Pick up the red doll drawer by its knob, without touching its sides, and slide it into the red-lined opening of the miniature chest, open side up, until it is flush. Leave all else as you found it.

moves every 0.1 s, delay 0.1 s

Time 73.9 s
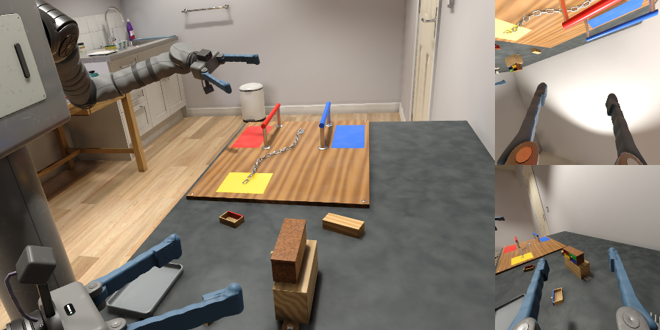C524 R481574341579507561561496421124e348583308 L493553525577515439562461568124e362560551

hold
L501500497496499500500
L504499492491498500500
L507499485482495500500
L510498478473493501500
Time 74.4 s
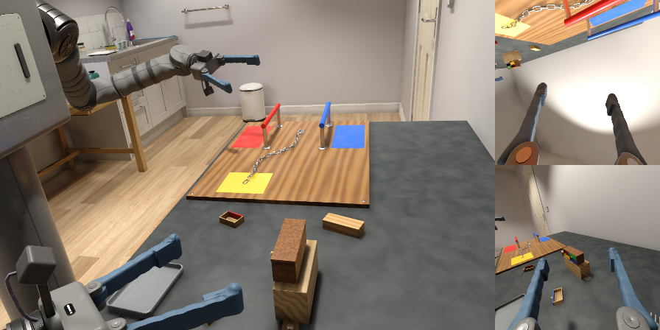C524 R481574341579507561561496421124e348583308 L494553523579510439560467573124e362563549

L512499472463491504500
L514499466456490506500
L514500463452489509500
L513500462451489512500
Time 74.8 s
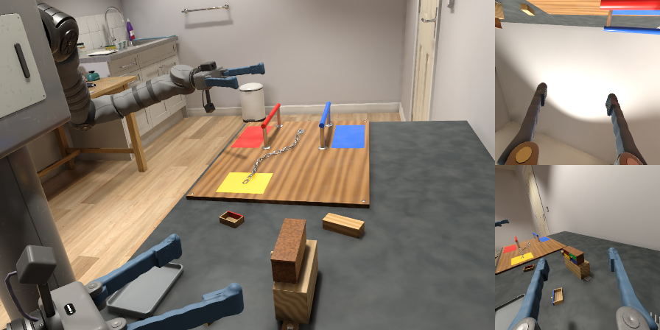C524 R481574341579507561561496421124e348583308 L499553513585487449552507585124e362577535

L512502461451490517500
L511504460452492520500
L509505459455495523500e511463547
L507507458460497526500e530443569
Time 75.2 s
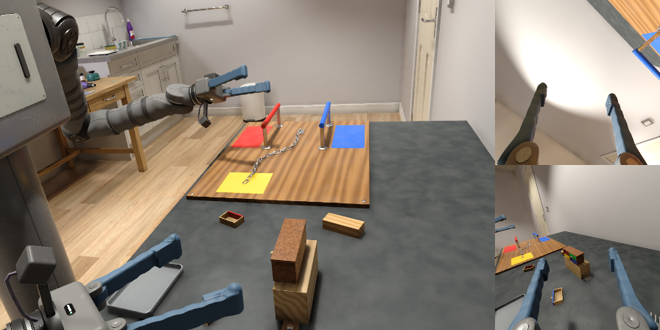C524 R481574341579507561561496421124e348583308 L503554500593481468537561570124e361578534

R499500504500500500460 L506511455465499531500e551431575
R498500511500500500460 L504518451473502537500
R497500520499499500460 L502522449481505539500
R496501528497498499460 L499523452490506538500
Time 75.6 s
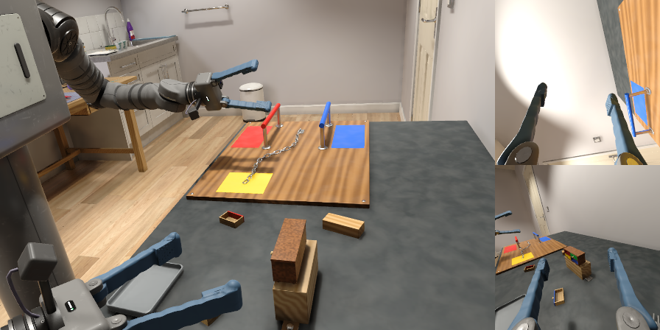C524 R481574344579507561561496421103e347583309 L506557483595504470509591540124e380555557

R495502532495498498460 L498522456496507535500e574441521
R493502536494497498460 L496521461501507532500e564461507
R492503539491496497460 L494521463503507531500e553486494
R491504541489494496460 L492522462504508530500e549508483
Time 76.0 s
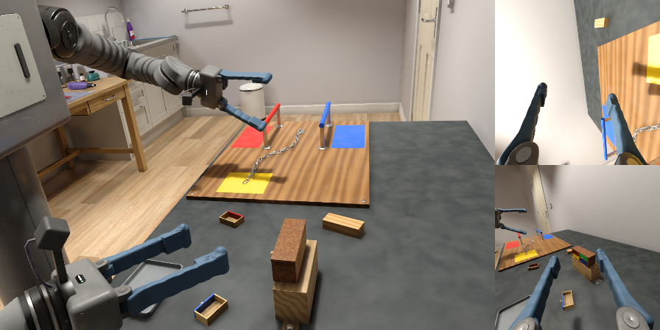C524 R478575355577509563564489424052e346585311 L506565469585537463477590536124e402542562

R491506544486492495460e504505507 L490525459505508532460e551527471
R490508549482490494463e507506506 L486530453507509535460e561534458
R489510554477488493500e511506504 L482535449510510538460e572530447
R488513555473486491500e516505502 L477539448514510540500
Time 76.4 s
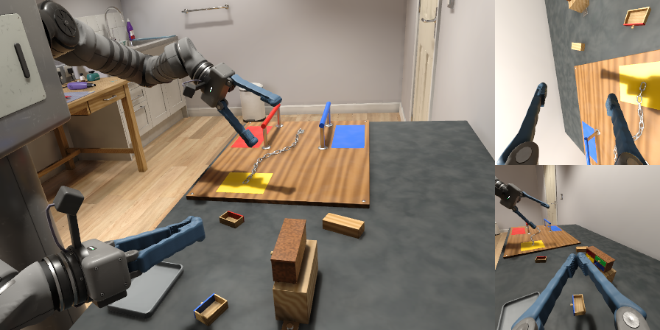C524 R474577371572516568569470434000e348587314 L503575455561568460448573544121e421551551

R487514555471485490500e520505501 L475543451519508539460
R488517552469484489500e524506502 L473547457524506536460
R489519551468483489500e528507504 L473550465528504531460
R490522549467483489500e531509508 L476549475528501524466
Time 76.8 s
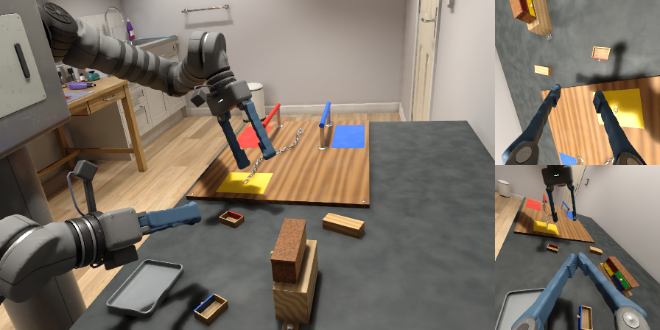C524 R470583389563531571572442462000e355589315 L495590439523594475428534561046e447554529

R492524547469484490500e532510512 L480544484527498516500
R494526541473486492500e528510515 L485537491522496509500
R497526535479489494500 L488529495518496504500
R501525526486493496500 L492521498512497502500
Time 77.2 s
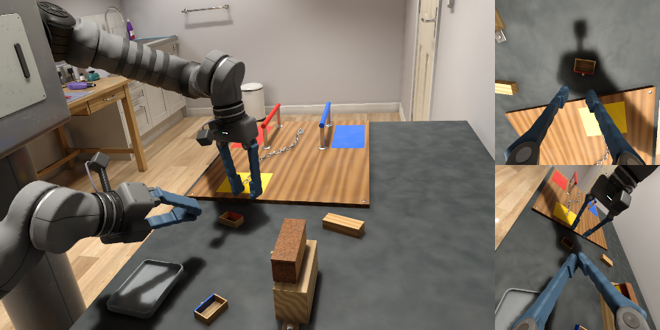C524 R467591404556547569568427495000e364593321 L489604435508600502423505564037e459552512

R503522519 L495513499507498501500
R503514510497498499500
R501507505
hold
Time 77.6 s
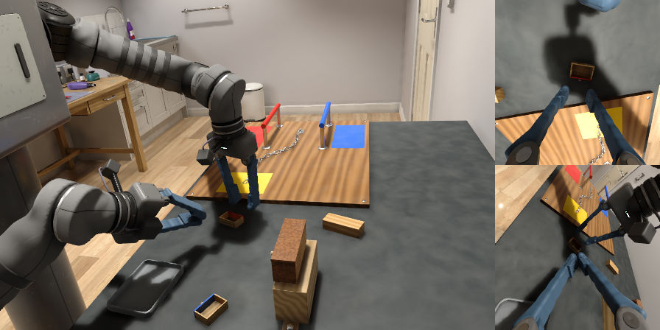C524 R468597409554550567566425502000e365594325 L488607434506599508422500563037e460552509

hold
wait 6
R503500504 L498506498500500500474
R507501508 L496510497
R512504513 L495514496
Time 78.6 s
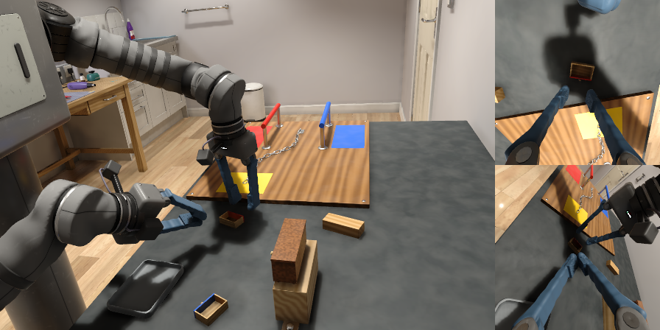C524 R468597409554550568566425503000e366595326 L487608434506599508422500563036e460553509

R515509517 L496513496
R516516519 L498510497
R517520519 L499507498
R514523517
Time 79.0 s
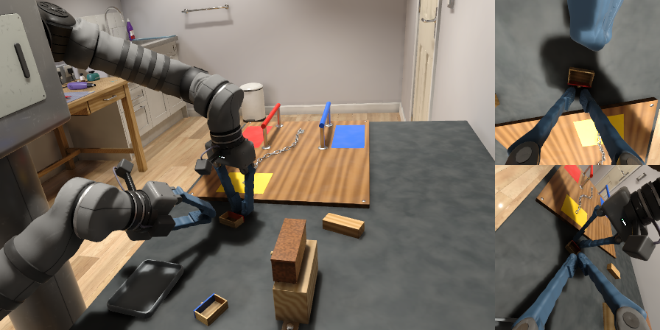C524 R473600415554550568566425503000e370597332 L486612433506599508422500563011e459555508

R512522513 L500502500
R508519510
R506515507
R503510504
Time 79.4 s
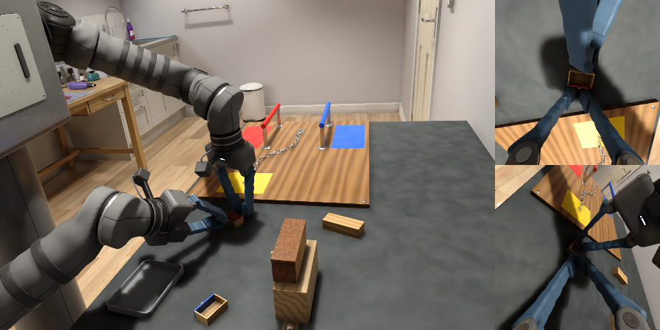C524 R476607420554550568566425503000e371598336 L486612433506599508422500563011e459555508

R502505502
hold
hold
hold
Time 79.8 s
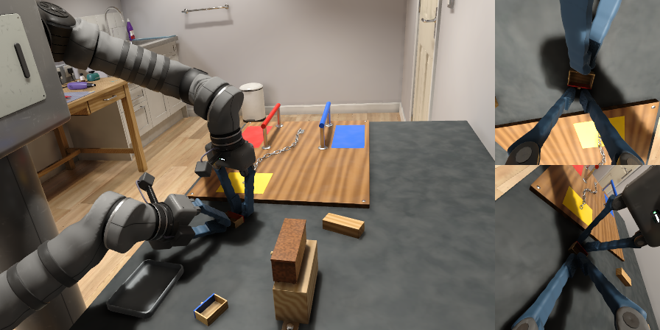C524 R477609420554550568566425503000e371598337 L486612433506599508422500563011e459555508

L500500500
L499499500
L499499499
L499500498
L499500498
L498501498
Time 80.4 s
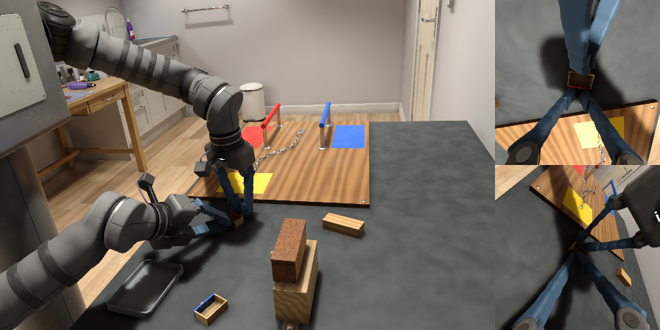C524 R477609420554550568566425503000e371598337 L486612432506599508422500563011e459555507

L498500498
L498500498
L498500498
L499500498
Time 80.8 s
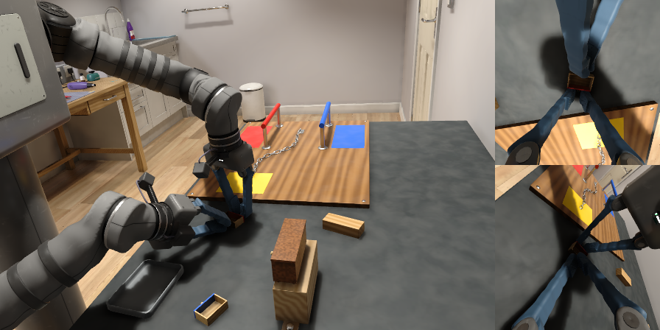C524 R477609420554550568566425503000e371598337 L485612432507599508422500563011e459555507

hold
L499500499
hold
hold
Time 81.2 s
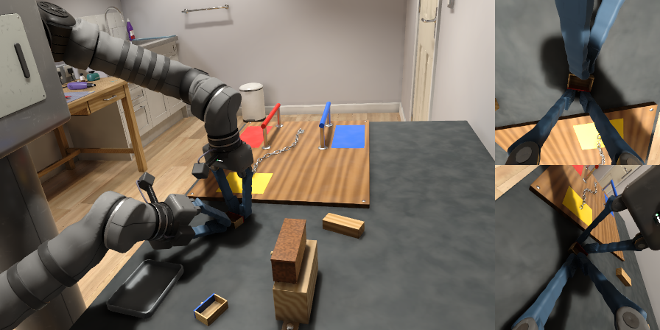C524 R477609420554550568566425503000e371598337 L485612431506599508422500563011e459555507

L500500500
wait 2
R501499502
R503499504
R504499506
R504500505
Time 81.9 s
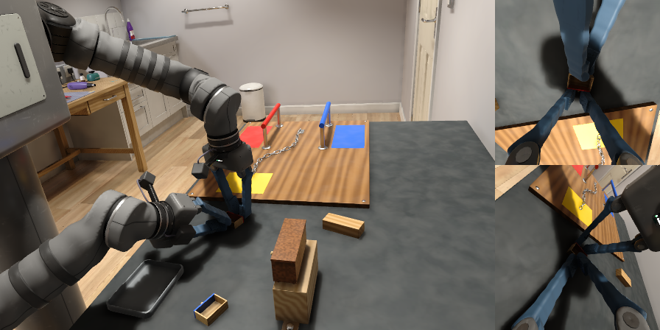C524 R478609422554550568566425503000e372598338 L485612431506599508422500563011e459555507

R503500503
hold
hold
hold
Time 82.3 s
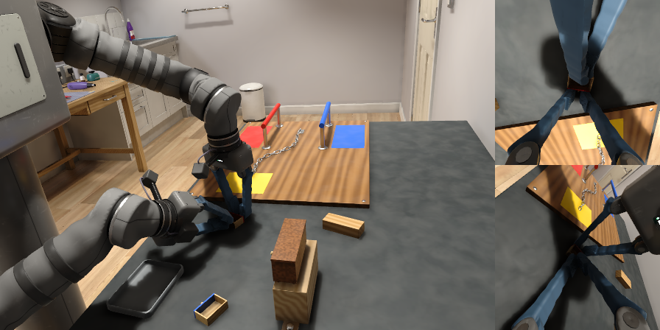C524 R478609422554550568566425503000e373598338 L485612431507599508422500563011e459555507

R501500501
hold
hold
R501501501 L499500499500500500496
hold
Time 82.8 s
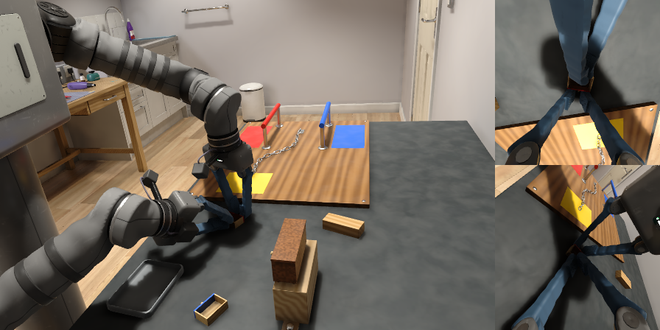C524 R478609422554550568566425503000e373598338 L485612431507599508422500563011e459555507

hold
R501500501 L499500499500500500504
L499500499500500500504
hold
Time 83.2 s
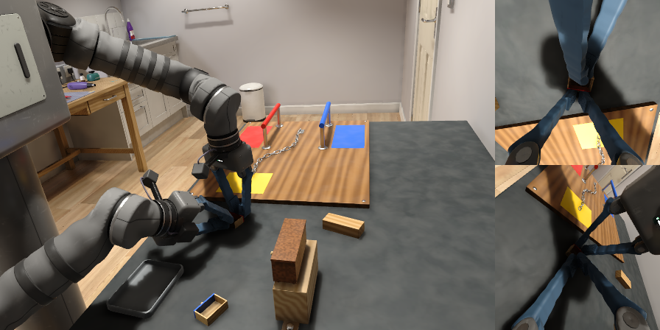C524 R478609422554550568566425503000e373598338 L485612431507599508422500563005e459555506

hold
hold
L499500499
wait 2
R500500500
R499500500
R498500499
R497500497
R495499494
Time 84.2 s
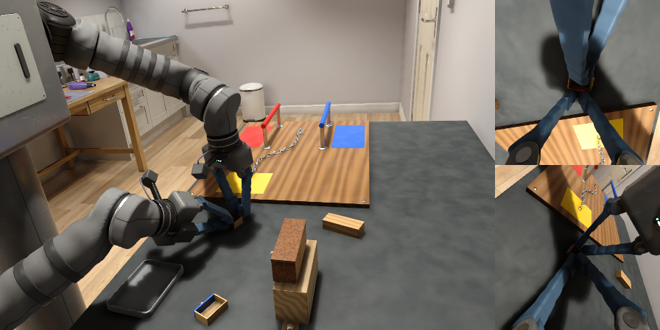C524 R478609422554550568566425503000e373598338 L485612431507599508422500563005e459555506

R492497490
R487493485
R482489479
R478486475
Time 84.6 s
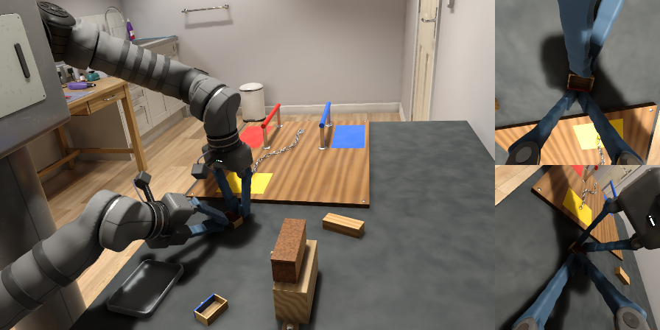C524 R474607417554550567566425502000e369597334 L485612431507599508422500563005e459555506

R478485475
R484488482
hold
hold
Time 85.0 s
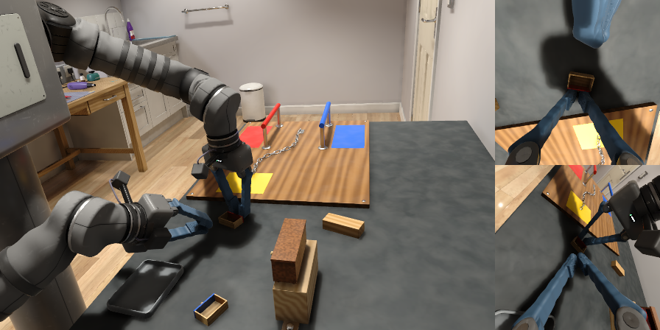C524 R469603410554550567566425503000e364595326 L485612431507599508422500563005e459555506

hold
hold
R498493495 L500496499500499500500
R495486490 L500492498500497500500
R494476480502501501500 L500488495500493500500
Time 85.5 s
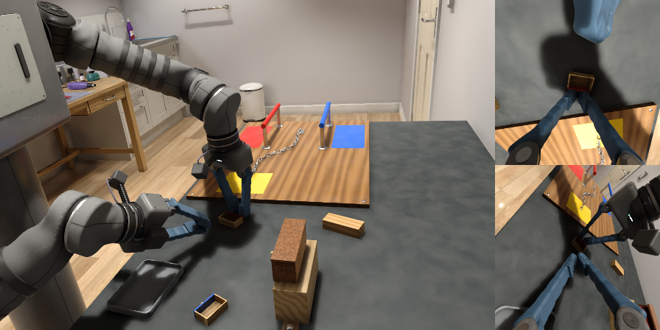C524 R468601409554550568566425502000e364594325 L485611431507599508421500562005e460554506

R494471473505502502500 L500487493500490500500
R497470468510505504500e490488475 L500487490500487501500
R499472467515507505500 L500488489500485501500
R501476468519509506500 L500489488500484501500
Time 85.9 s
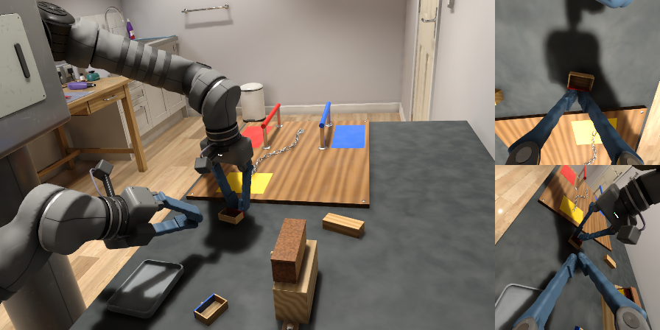C524 R467591399556546569569428493000e362590316 L485607428505599509414500551005e463550503

R503479469520510507500 L500490487500484500500
R504482469521511507500 L500490486500484500500
R505484470521511507500 L500491486500484500500e508491485
R505486470521511507500 L500492486500483500500
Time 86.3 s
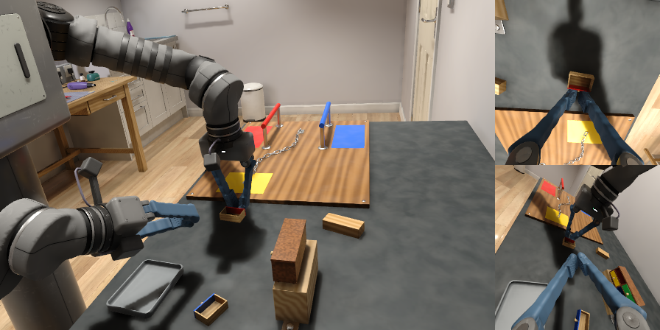C524 R469585389560535572573439468000e356587311 L485604424503599510406500533005e467546499

R506486470521511507500e481495499 L499492485500482500500
R507487468520511506500e482496500 L500493484500482500500
R507488467520511506500e483497501 L500493484500481500500
R508488465520511506500e485496501 L500494484500481500500
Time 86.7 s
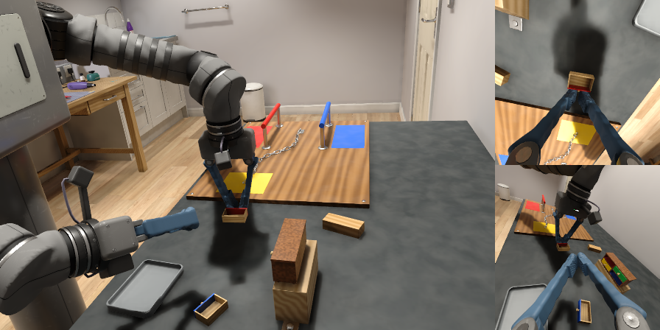C524 R471580379567524571572456447000e350585310 L485601419501599511401500513005e469543494

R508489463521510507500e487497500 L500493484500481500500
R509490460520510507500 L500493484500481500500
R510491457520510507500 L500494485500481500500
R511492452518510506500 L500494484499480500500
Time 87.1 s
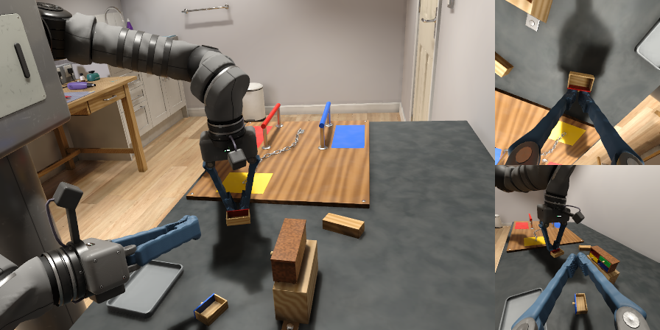C524 R475577366573514567568477431000e346583309 L486599413499599511400500490005e471539488

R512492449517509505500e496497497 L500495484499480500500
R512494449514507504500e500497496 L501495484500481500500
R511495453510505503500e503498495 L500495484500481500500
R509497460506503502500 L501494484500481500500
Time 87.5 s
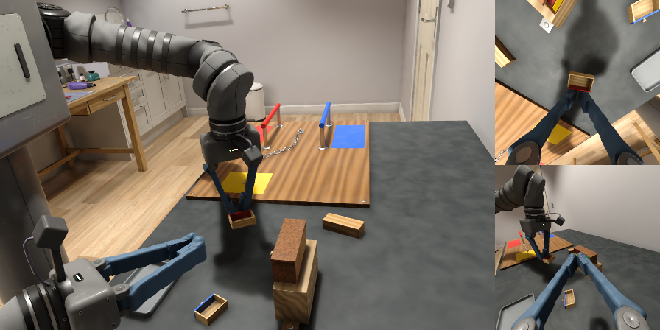C524 R479574349578508562563493422000e346582307 L486597408496599510405500468003e473535484

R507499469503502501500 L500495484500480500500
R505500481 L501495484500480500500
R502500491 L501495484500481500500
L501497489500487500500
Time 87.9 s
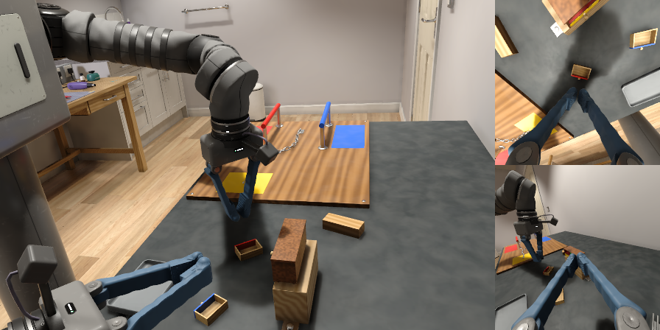C524 R481574341579507561562496421000e347581306 L486596403494599509415500447004e474532479

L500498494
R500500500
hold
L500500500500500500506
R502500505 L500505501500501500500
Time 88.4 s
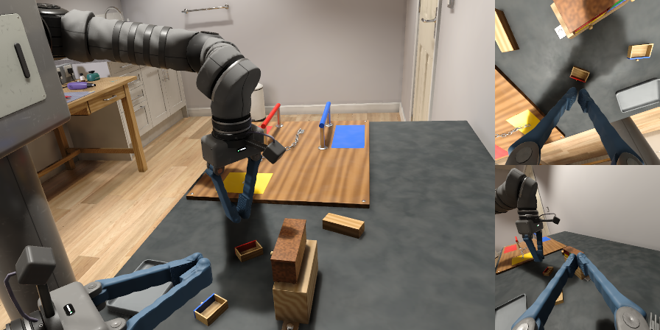C524 R481574341579507561561496421000e347581306 L486595401494599509418500442004e474531477

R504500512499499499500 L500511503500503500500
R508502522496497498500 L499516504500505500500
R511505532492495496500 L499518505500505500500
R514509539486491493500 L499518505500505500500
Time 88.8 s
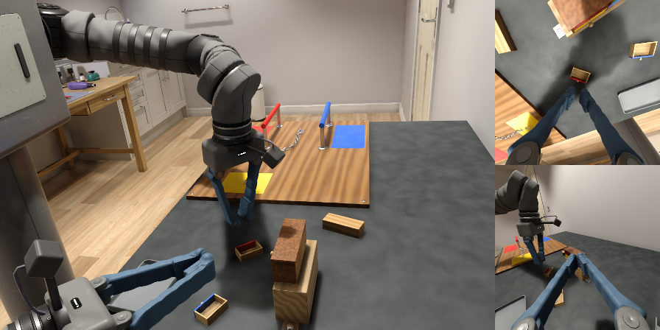C524 R483574345578507562563493422000e350582306 L486599402494599509416500445009e474534478

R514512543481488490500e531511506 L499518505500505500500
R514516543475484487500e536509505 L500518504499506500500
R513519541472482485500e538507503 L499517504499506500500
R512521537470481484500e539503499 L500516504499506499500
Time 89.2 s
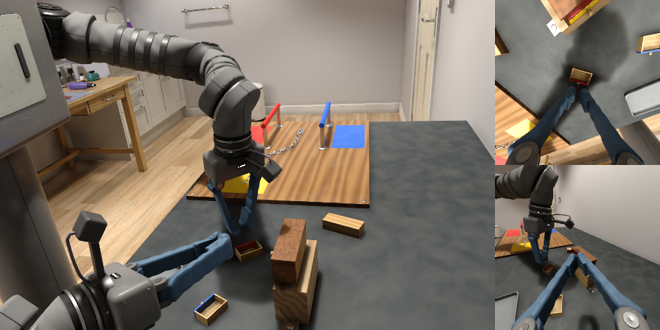C524 R487579360570512571570469436000e361586309 L486605403494599509413500451009e472538479

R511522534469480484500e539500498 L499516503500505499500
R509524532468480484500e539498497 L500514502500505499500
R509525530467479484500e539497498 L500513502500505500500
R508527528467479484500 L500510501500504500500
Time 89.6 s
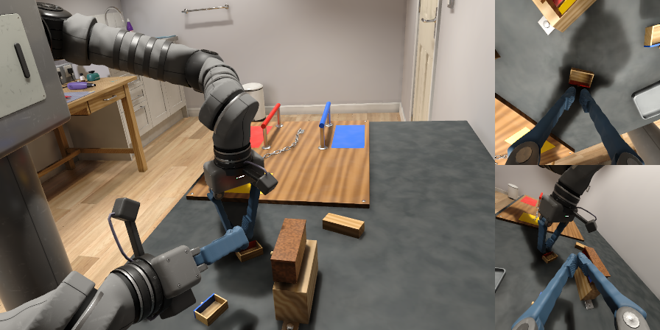C524 R490586372556526579571437470000e374586309 L486610404496599510410500456009e471542480

R509528527467479484500 L500507501
R509531526468480484500 L500504500
R509533526469481484500 L500503500
R509534524473483486500
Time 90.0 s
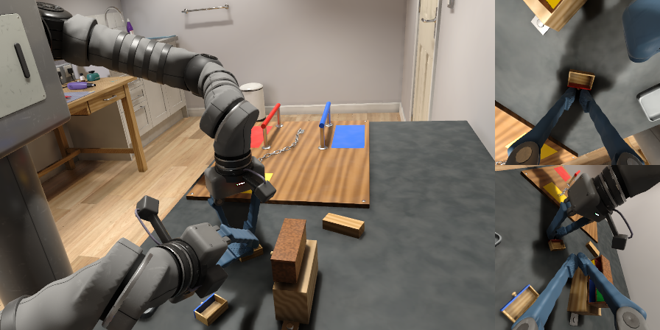C524 R493596381544545578558420513000e386585311 L486612405496599510409500459009e470544480

R509533522478486489500e522504517
R508529518486491493500
R506524514492495497500
R504516508
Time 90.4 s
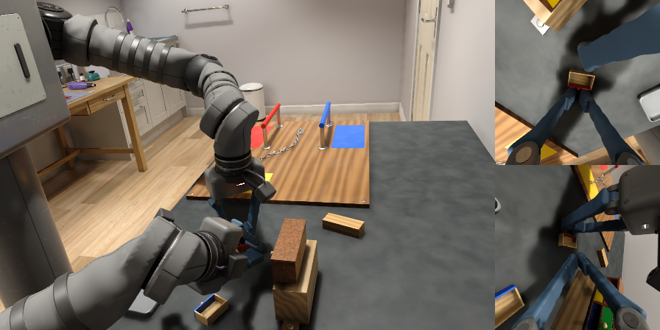C524 R495607388539556573543419540000e392586316 L486612405496599510409500459009e470544480

R502509505
hold
hold
hold
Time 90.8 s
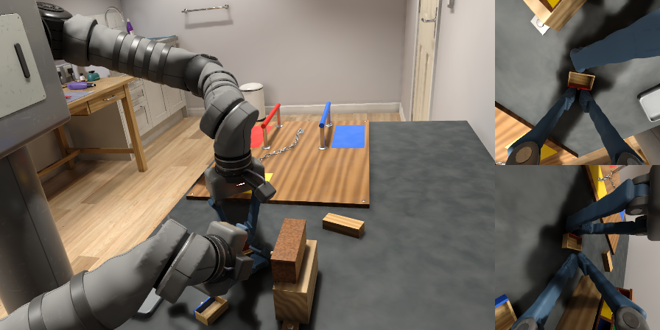C524 R496610390539558572542420541000e392587317 L486612405496599510409500459009e470544480

L500500500
L500499501
L500499500
L500500500
L500500498
L501501497
L501500497
L501500497
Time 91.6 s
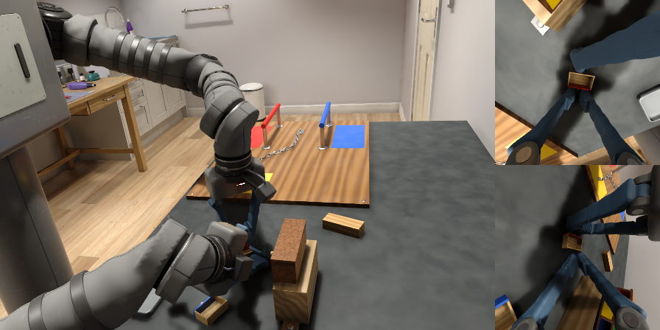C524 R496610390539558572543420541000e392587317 L486612404496599510409500459009e470543479

L501500498
L501500498
hold
L501500499
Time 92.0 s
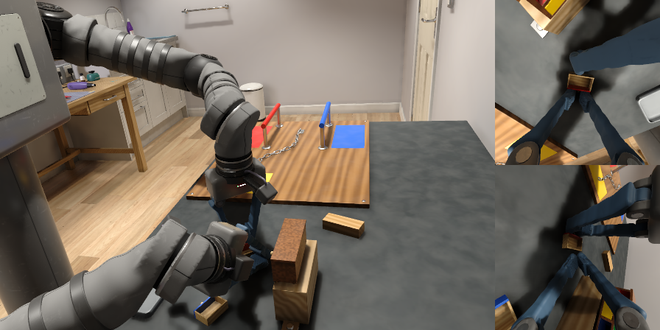C524 R496610390539558572543420541000e392587317 L486612404496599510409500459009e470543479

hold
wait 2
R500499502
R499499505
R498499507
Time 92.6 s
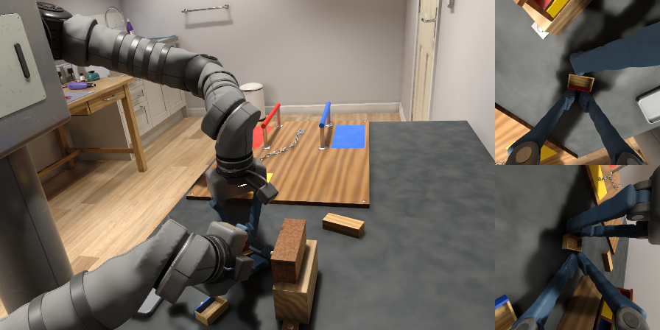C524 R496610390539558572543420541000e392587318 L486612403496599510409500458009e470543478

R498500506
R498500504
hold
hold
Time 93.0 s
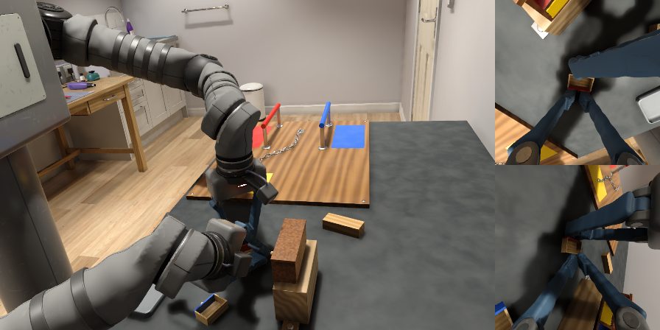C524 R495610392539558572543420541000e392587318 L486612403496599510409500459009e470543479

L500500499
hold
hold
R499501502
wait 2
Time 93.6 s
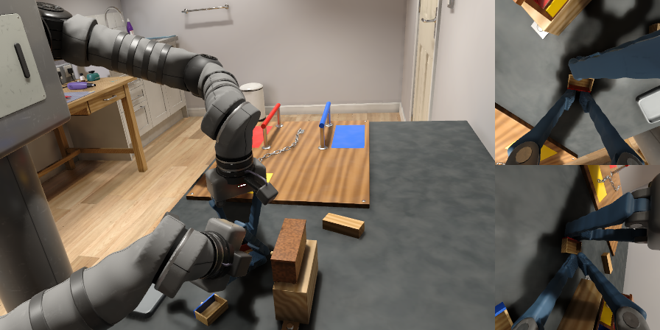C524 R495610392539558572543420541000e392587318 L486612403496599510409500459009e470543478

R499500503
R499500504
hold
hold
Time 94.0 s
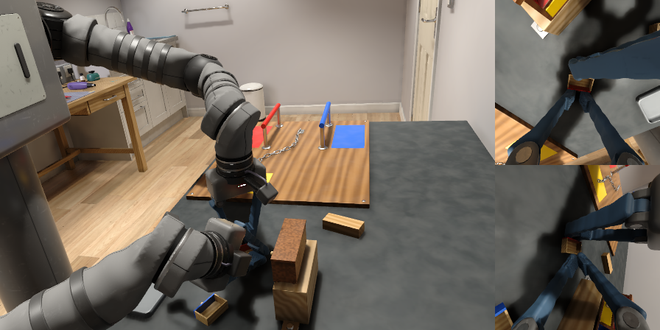C524 R495609392539558572543420541000e392587318 L486612404496599510409500459009e470543478

hold
L500500499500501500497
hold
hold
R499501503
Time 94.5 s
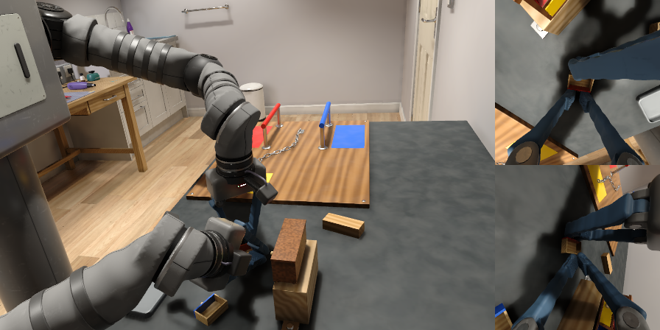C524 R495609392539558572543420541000e392587318 L486612404496599510409500459005e470543478

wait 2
R499501502
R499501501
R500501499
R500501498
R500499494
R500497490
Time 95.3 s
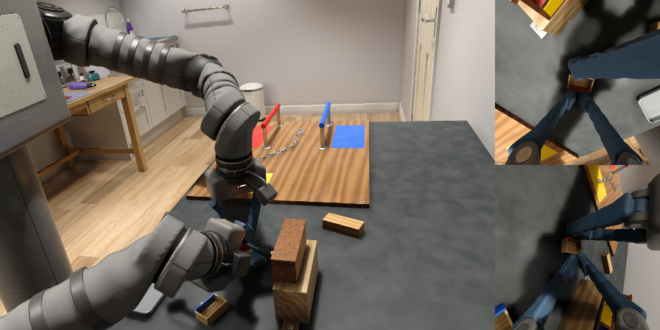C524 R495610392539558572543420541000e392587318 L486612403496599510409500459005e470543478

R497492482
R494487476
R491483472e489491480
R489482472
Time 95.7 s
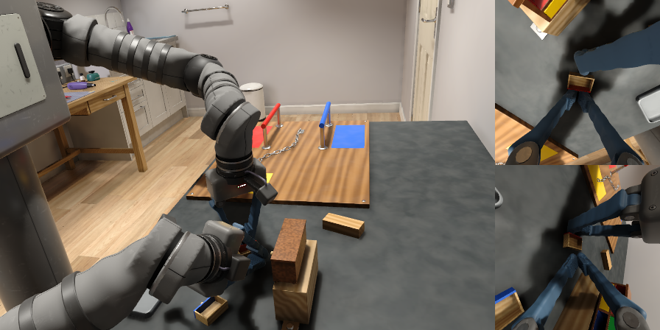C524 R494607386539558572543420541000e390585312 L486612403496599510409500459005e470543478

R492487480
R495493489
hold
hold
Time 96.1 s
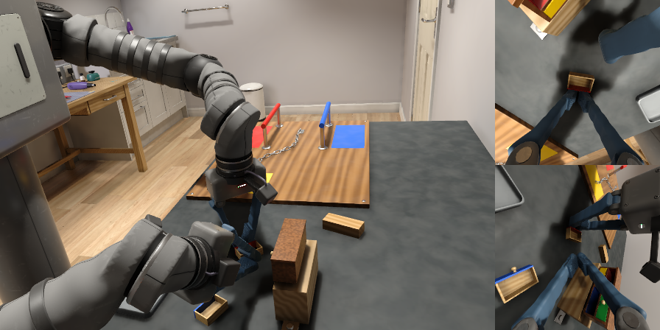C524 R492603379539558572543420541000e388583308 L486612403496599510409500459005e470543478

hold
R498493496 L500498500
R496485492 L500496499
R493475485502502501500 L500493498
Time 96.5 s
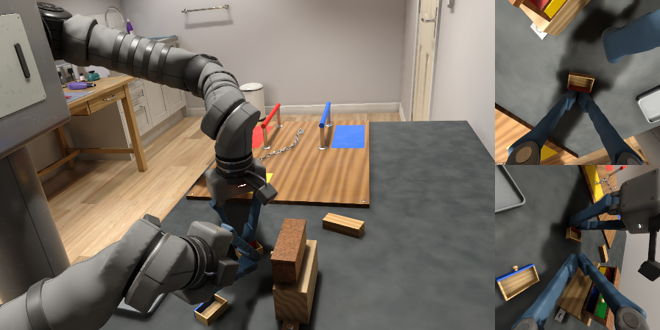C524 R491601378539557572543419541000e388582307 L486612403496599510409500459005e470543478

R491470480505504503500 L500491498
R490471480511507505500 L500490497
R492475482515509507500e482495489 L500490496
R494480485518511509500 L500491495500498500500
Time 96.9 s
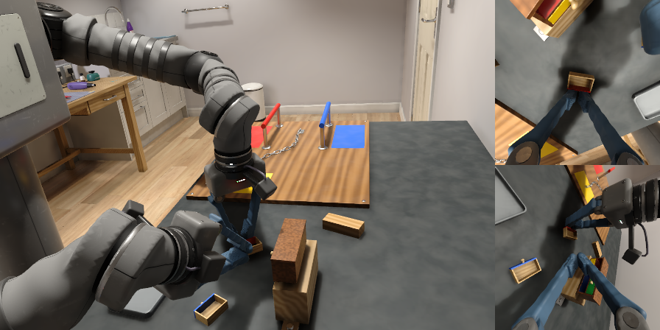C524 R489591372541553574549419531000e384578301 L486609402496599510409500459005e471541478

R495483486519511510500 L500491494500496500500
R496485487519512510500 L500491494500494500500
R496487488519512510500 L499491494500493501500
R497488489519512509500 L499492494500492501500
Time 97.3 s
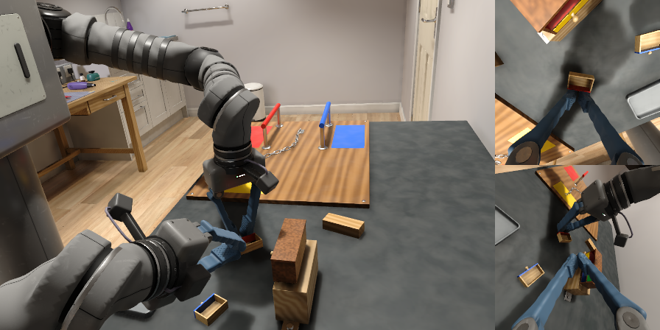C524 R487586367546542578562422506000e378578299 L486606400495599509411500454005e472538476

R497489489519512509500 L499493494500491500500
R497490488519512510500e480505505 L500493493500491500500
R497490488519512510500 L500492492500490500500
R497490488519512510500 L500492492500490500500e501496493
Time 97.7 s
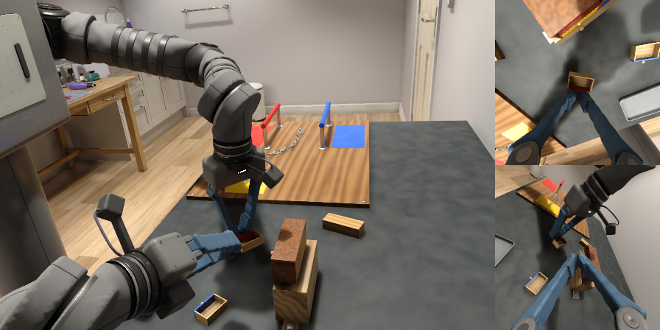C524 R486582363552531579570431481000e371579300 L486603398494599509416500445005e473536474

R497491488519512509500 L499492492500490500500
R496492488519512509500 L499493492500490500500
R496492487519512510500 L500493492500490500500
R496492486519512510500 L500493492500489500500
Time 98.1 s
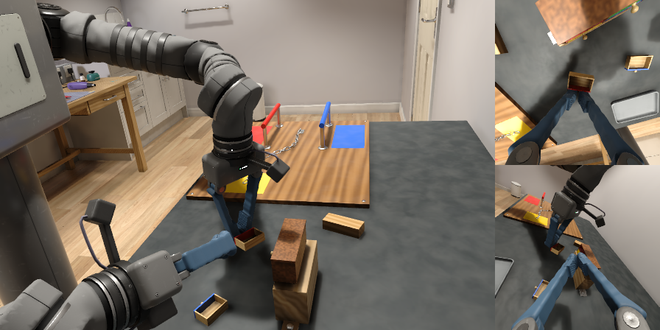C524 R485579359560521577573447457000e364580301 L486601395493599508424500435005e473534472

R497492486519512510500 L501493492500489500500
R497492485519512509500 L500493492500489500500
R496493484519512509500 L500494491500489500500
R495493481518513510500e478501507 L500494491500489500500
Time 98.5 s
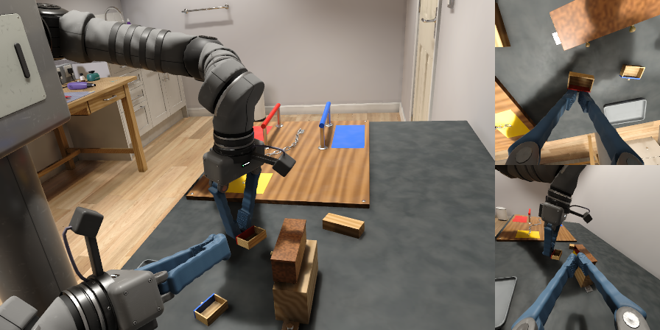C524 R484577354569513572571468438000e357580302 L486598393492599507433500426005e474532469

R494494480518512510500e478500505 L501494491500489500500
R494494478517511509500 L501494492500489500500
R494496477515509507500 L501494492500489500500
R494497477511507505500 L501494492500489500500
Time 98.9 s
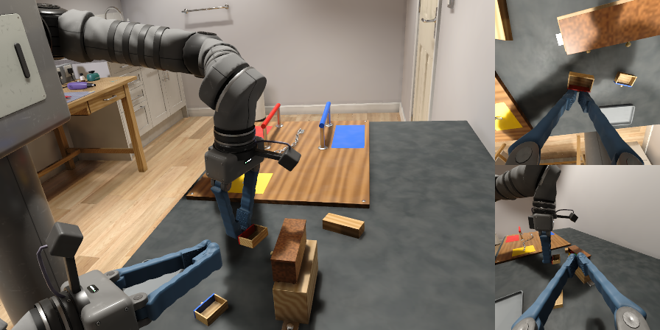C524 R483575347576508564565489425000e350580303 L487596390491599506443500418005e474529467

R494498478507505503500 L502494491500490500500
R496498484 L502494491500490500500
L502494491500490500500
L502494491500490500500
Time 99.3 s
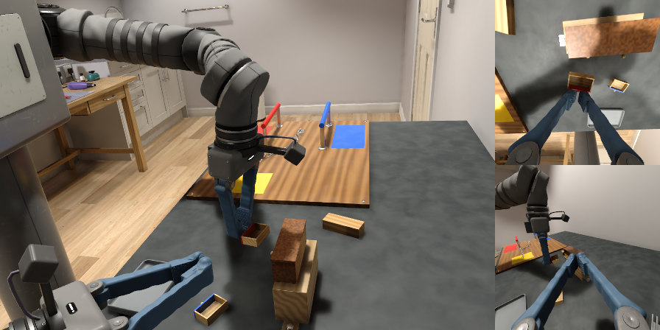C524 R481574341579507561562496421000e347579302 L487594387490599505453500412005e474527465

L502494491500490500500
L503495491499490500500
L503495491499491500500
L504496491500491500500
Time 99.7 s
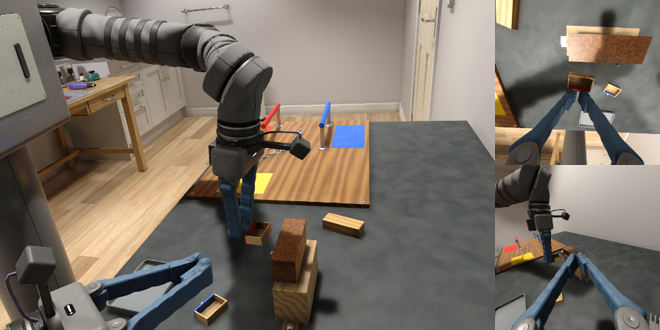C524 R481574341579507561562496421000e347579302 L488593384490599504464500407005e474525462

L504495491500492500500
L506496492500493500500
L506496493500494500500
L507497494
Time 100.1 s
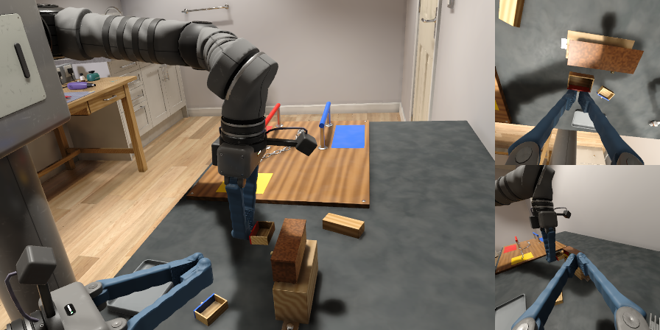C524 R481574341579507561562496421000e347579302 L490591381489599503472500404005e474524459

L506498494
L506499497
L505500498
L503500499
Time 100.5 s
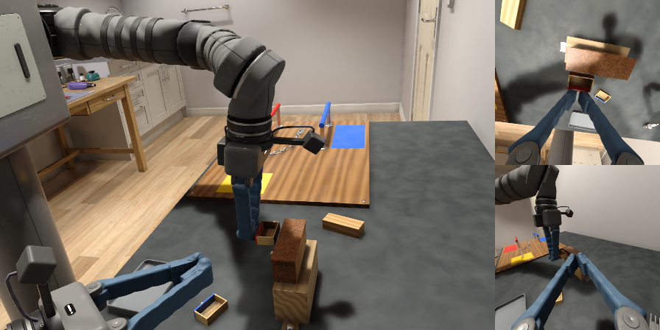C524 R481574341579507561562496421000e347579302 L492591380489599503473500404005e473523457

hold
hold
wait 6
L501500500501500502500
L502500499501500503500
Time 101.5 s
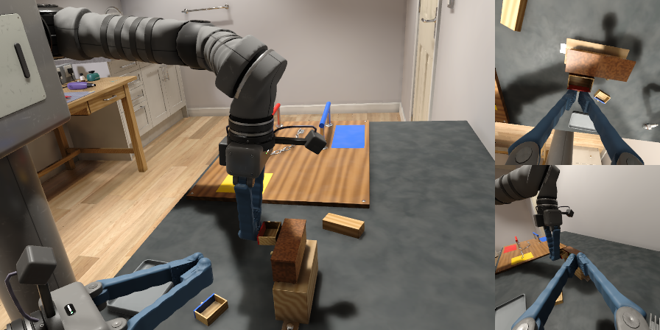C524 R481574341579507561562496421000e347579302 L493591380489599503473500404005e473523457

L502500499501500503500
L501500499501500502500
hold
hold
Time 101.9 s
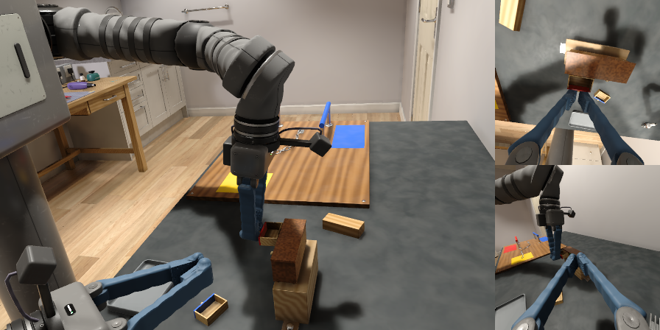C524 R481574341579507561562496421000e347579302 L493591380486599504473500404005e473523455

hold
L500500501
hold
hold
L501500500
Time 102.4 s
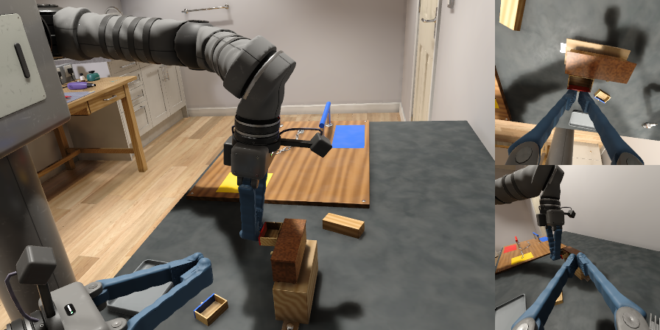C524 R481574341579507561562496421000e347579302 L493591380486599505473501404005e473523455

L501500500
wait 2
L501500500
hold
L502500500
L502500499
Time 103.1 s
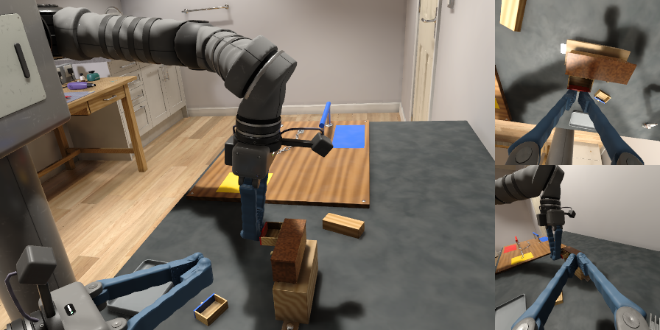C524 R481574341579507561562496421000e347579302 L493591380486599505473501404005e473523455

L502500499
L502500499
hold
hold
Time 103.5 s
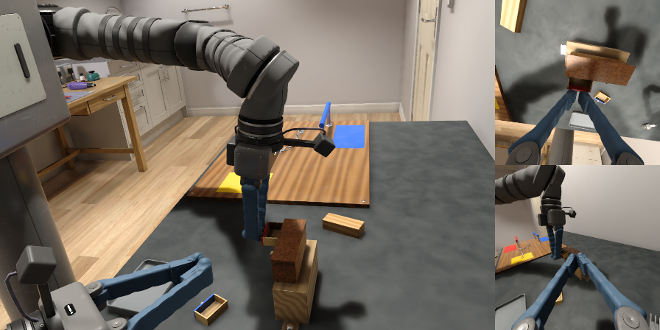C524 R481574341579507561562496421000e347579302 L494591380486599505473501404005e473523454

hold
L502500499
L504500499
L505500498
L505500499
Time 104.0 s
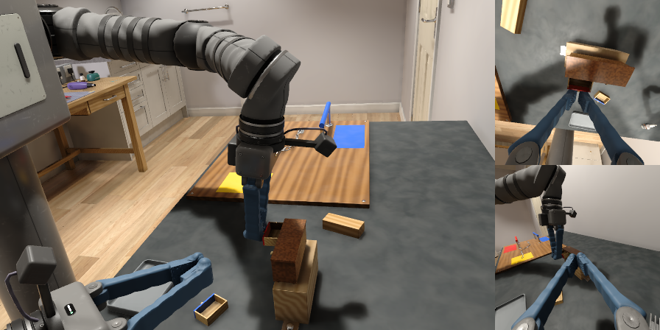C524 R481574341579507561562496421000e347579302 L495591379486599505473501404005e472523453

L505500499
L505500499
L505500498
L505500498500500499504
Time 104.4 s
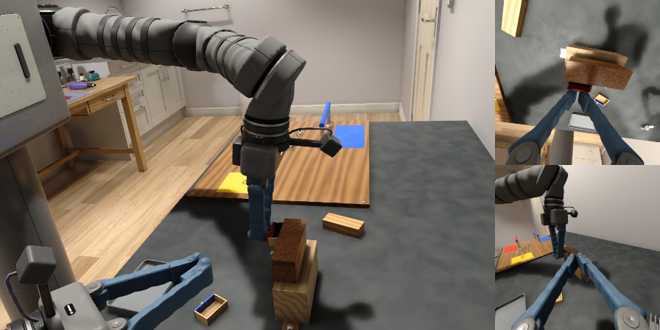C524 R481574341579507561562496421000e347579302 L497591379486599505473501404005e472523452

L506500498499500496500
L506501498498500493500
L504501499498500494500
L503501499498500496500
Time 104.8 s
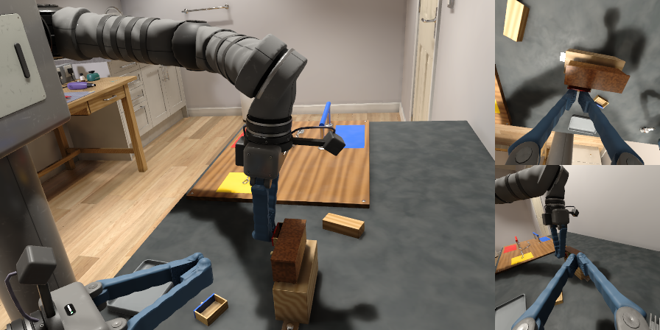C524 R481574341579507561562496421000e347579302 L499591378490599504473501404010e472523453

L503500499498500497500
L504500498498500496500
L505500498
L505500499
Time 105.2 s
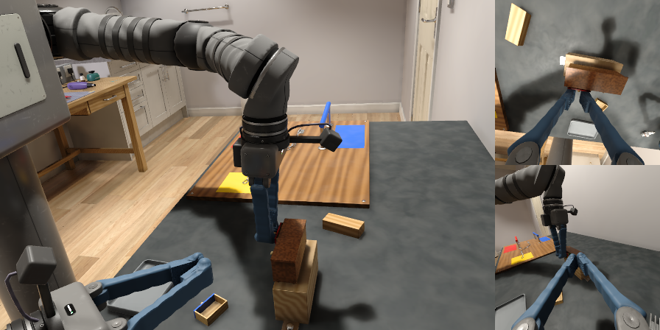C524 R481574341579507561562496421000e347579302 L500591378495600502473500404010e473523455

L504500499
L503500499
hold
hold
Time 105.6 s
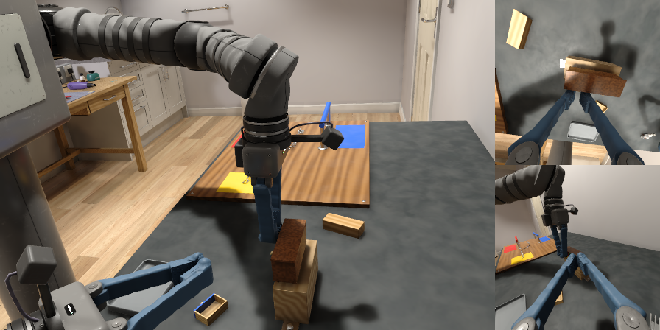C524 R481574341579507561562496421000e347579302 L501591378496600501473500404010e473523454

hold
L501500500500500500504
hold
hold
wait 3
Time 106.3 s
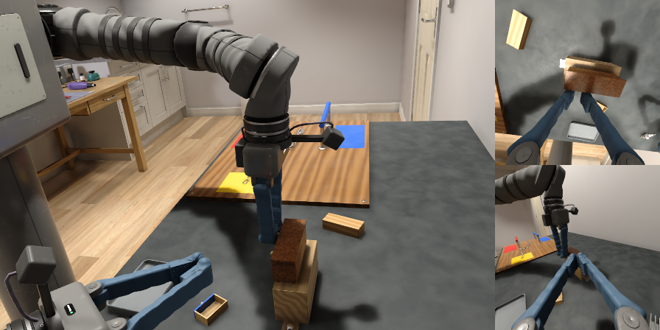C524 R481574341579507561562496421000e347579302 L501591378496600501473500404014e473523454

L500500500
L497500501
L491499504500500499540
L483497508499500498540
L477494513495500495540e508503534
L474491517491500491540e510505549
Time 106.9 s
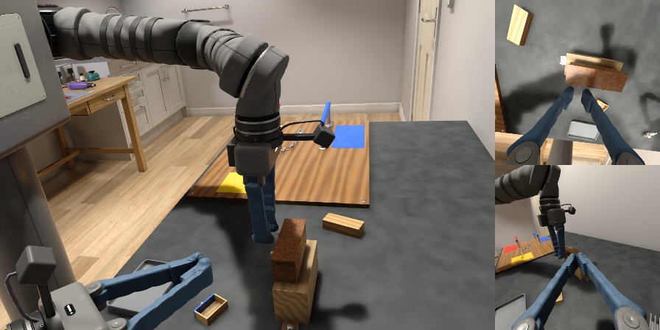C524 R481574341579507561562496421000e347579302 L497590379499600500473500404040e474523460

L474488519487500487540
L476486519485500485540
L479484518484500484540
L481483517484500484527
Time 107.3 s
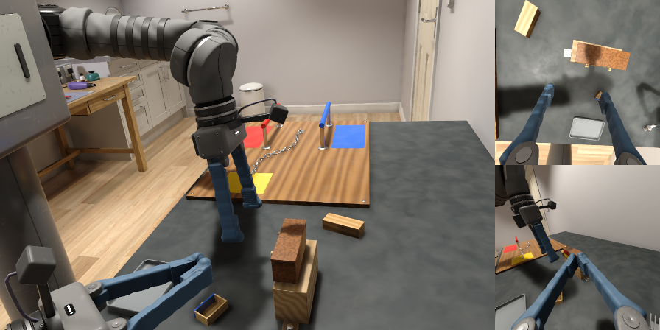C524 R481574341579507561562496421000e347579302 L488586385516597485472490404113e476525479

L483482516484500484500
L484480515484500484500
L484479514485500485500
L485478512486500486500
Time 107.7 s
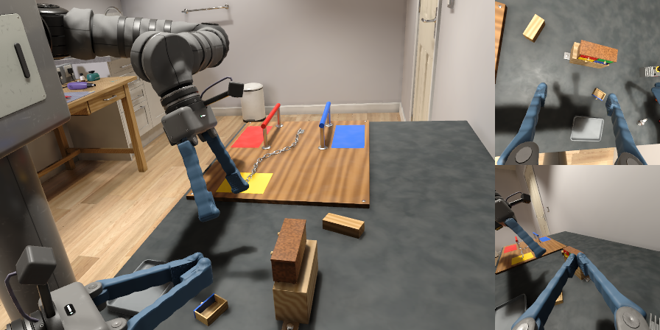C524 R481574341579507561562496421000e347579302 L483579391535588468469478407124e474528494

L487480509489500489500
L490483506492500492500
L493489504496500495500
L497494502
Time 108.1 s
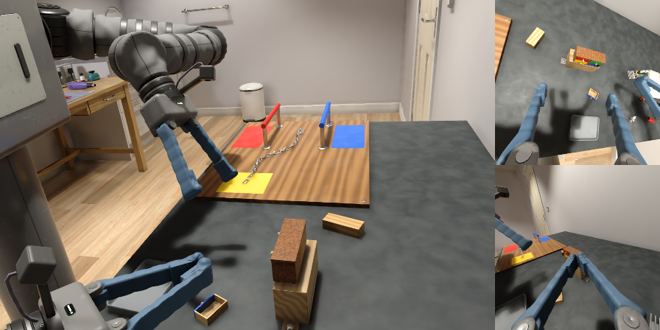C524 R481574341579507561562496421000e347579302 L479573393544580459466472410124e472529500

hold
L500500500500500500500
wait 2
R499500500500500501540
R499500500500500501540
R500500500500500500540
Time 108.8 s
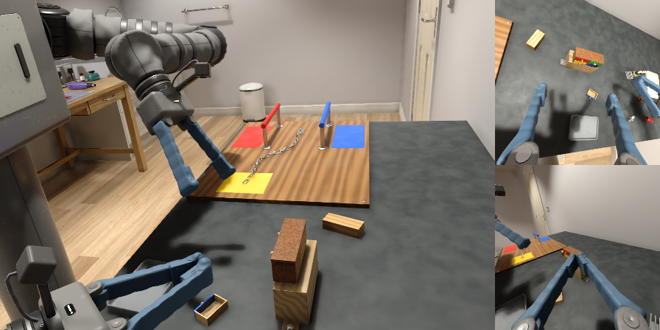C524 R481574341579507561562496421000e347578302 L478573393545579459466472410124e472529500

R500500500500500500540
R500500500500500500540
R500500500500500500540
R500500500500500500540
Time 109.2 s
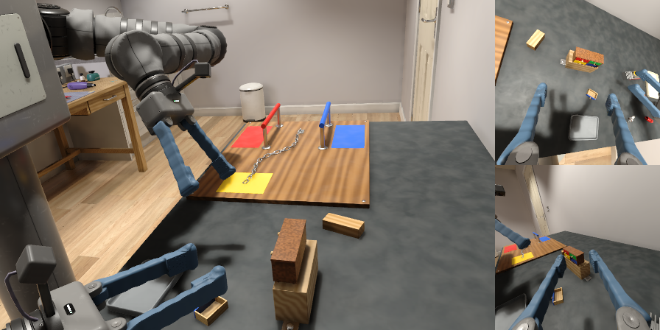C524 R481574341579507561562496421074e347578302 L478573393545579459466472410124e472529500

R500500500500500500540
hold
hold
hold
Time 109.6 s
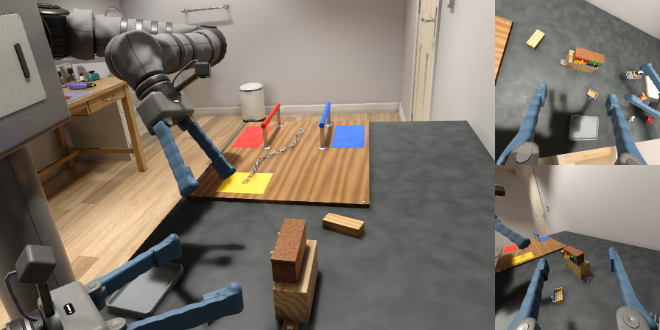C524 R481574341579507561562496421124e347578302 L478573393545579459466472410124e472529500

hold
hold
hold
hold
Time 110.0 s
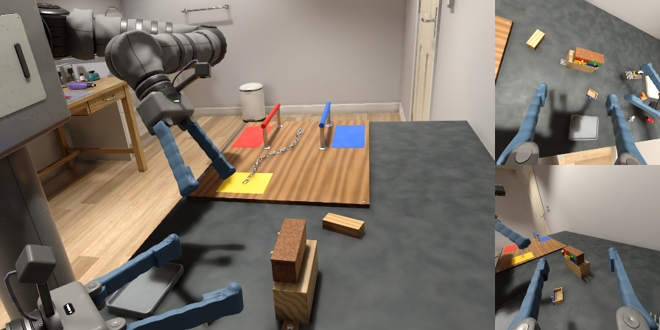C524 R481574341579507561562496421124e347578302 L478573393545579459466472410124e472529500

hold
hold
hold
hold
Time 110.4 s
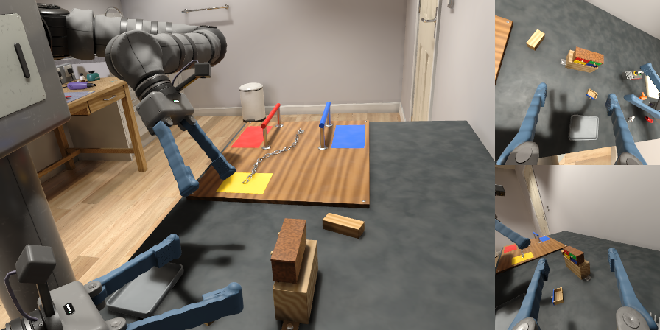C524 R481574341579507561562496421124e347578302 L478573393545579459466472410124e472529500

done
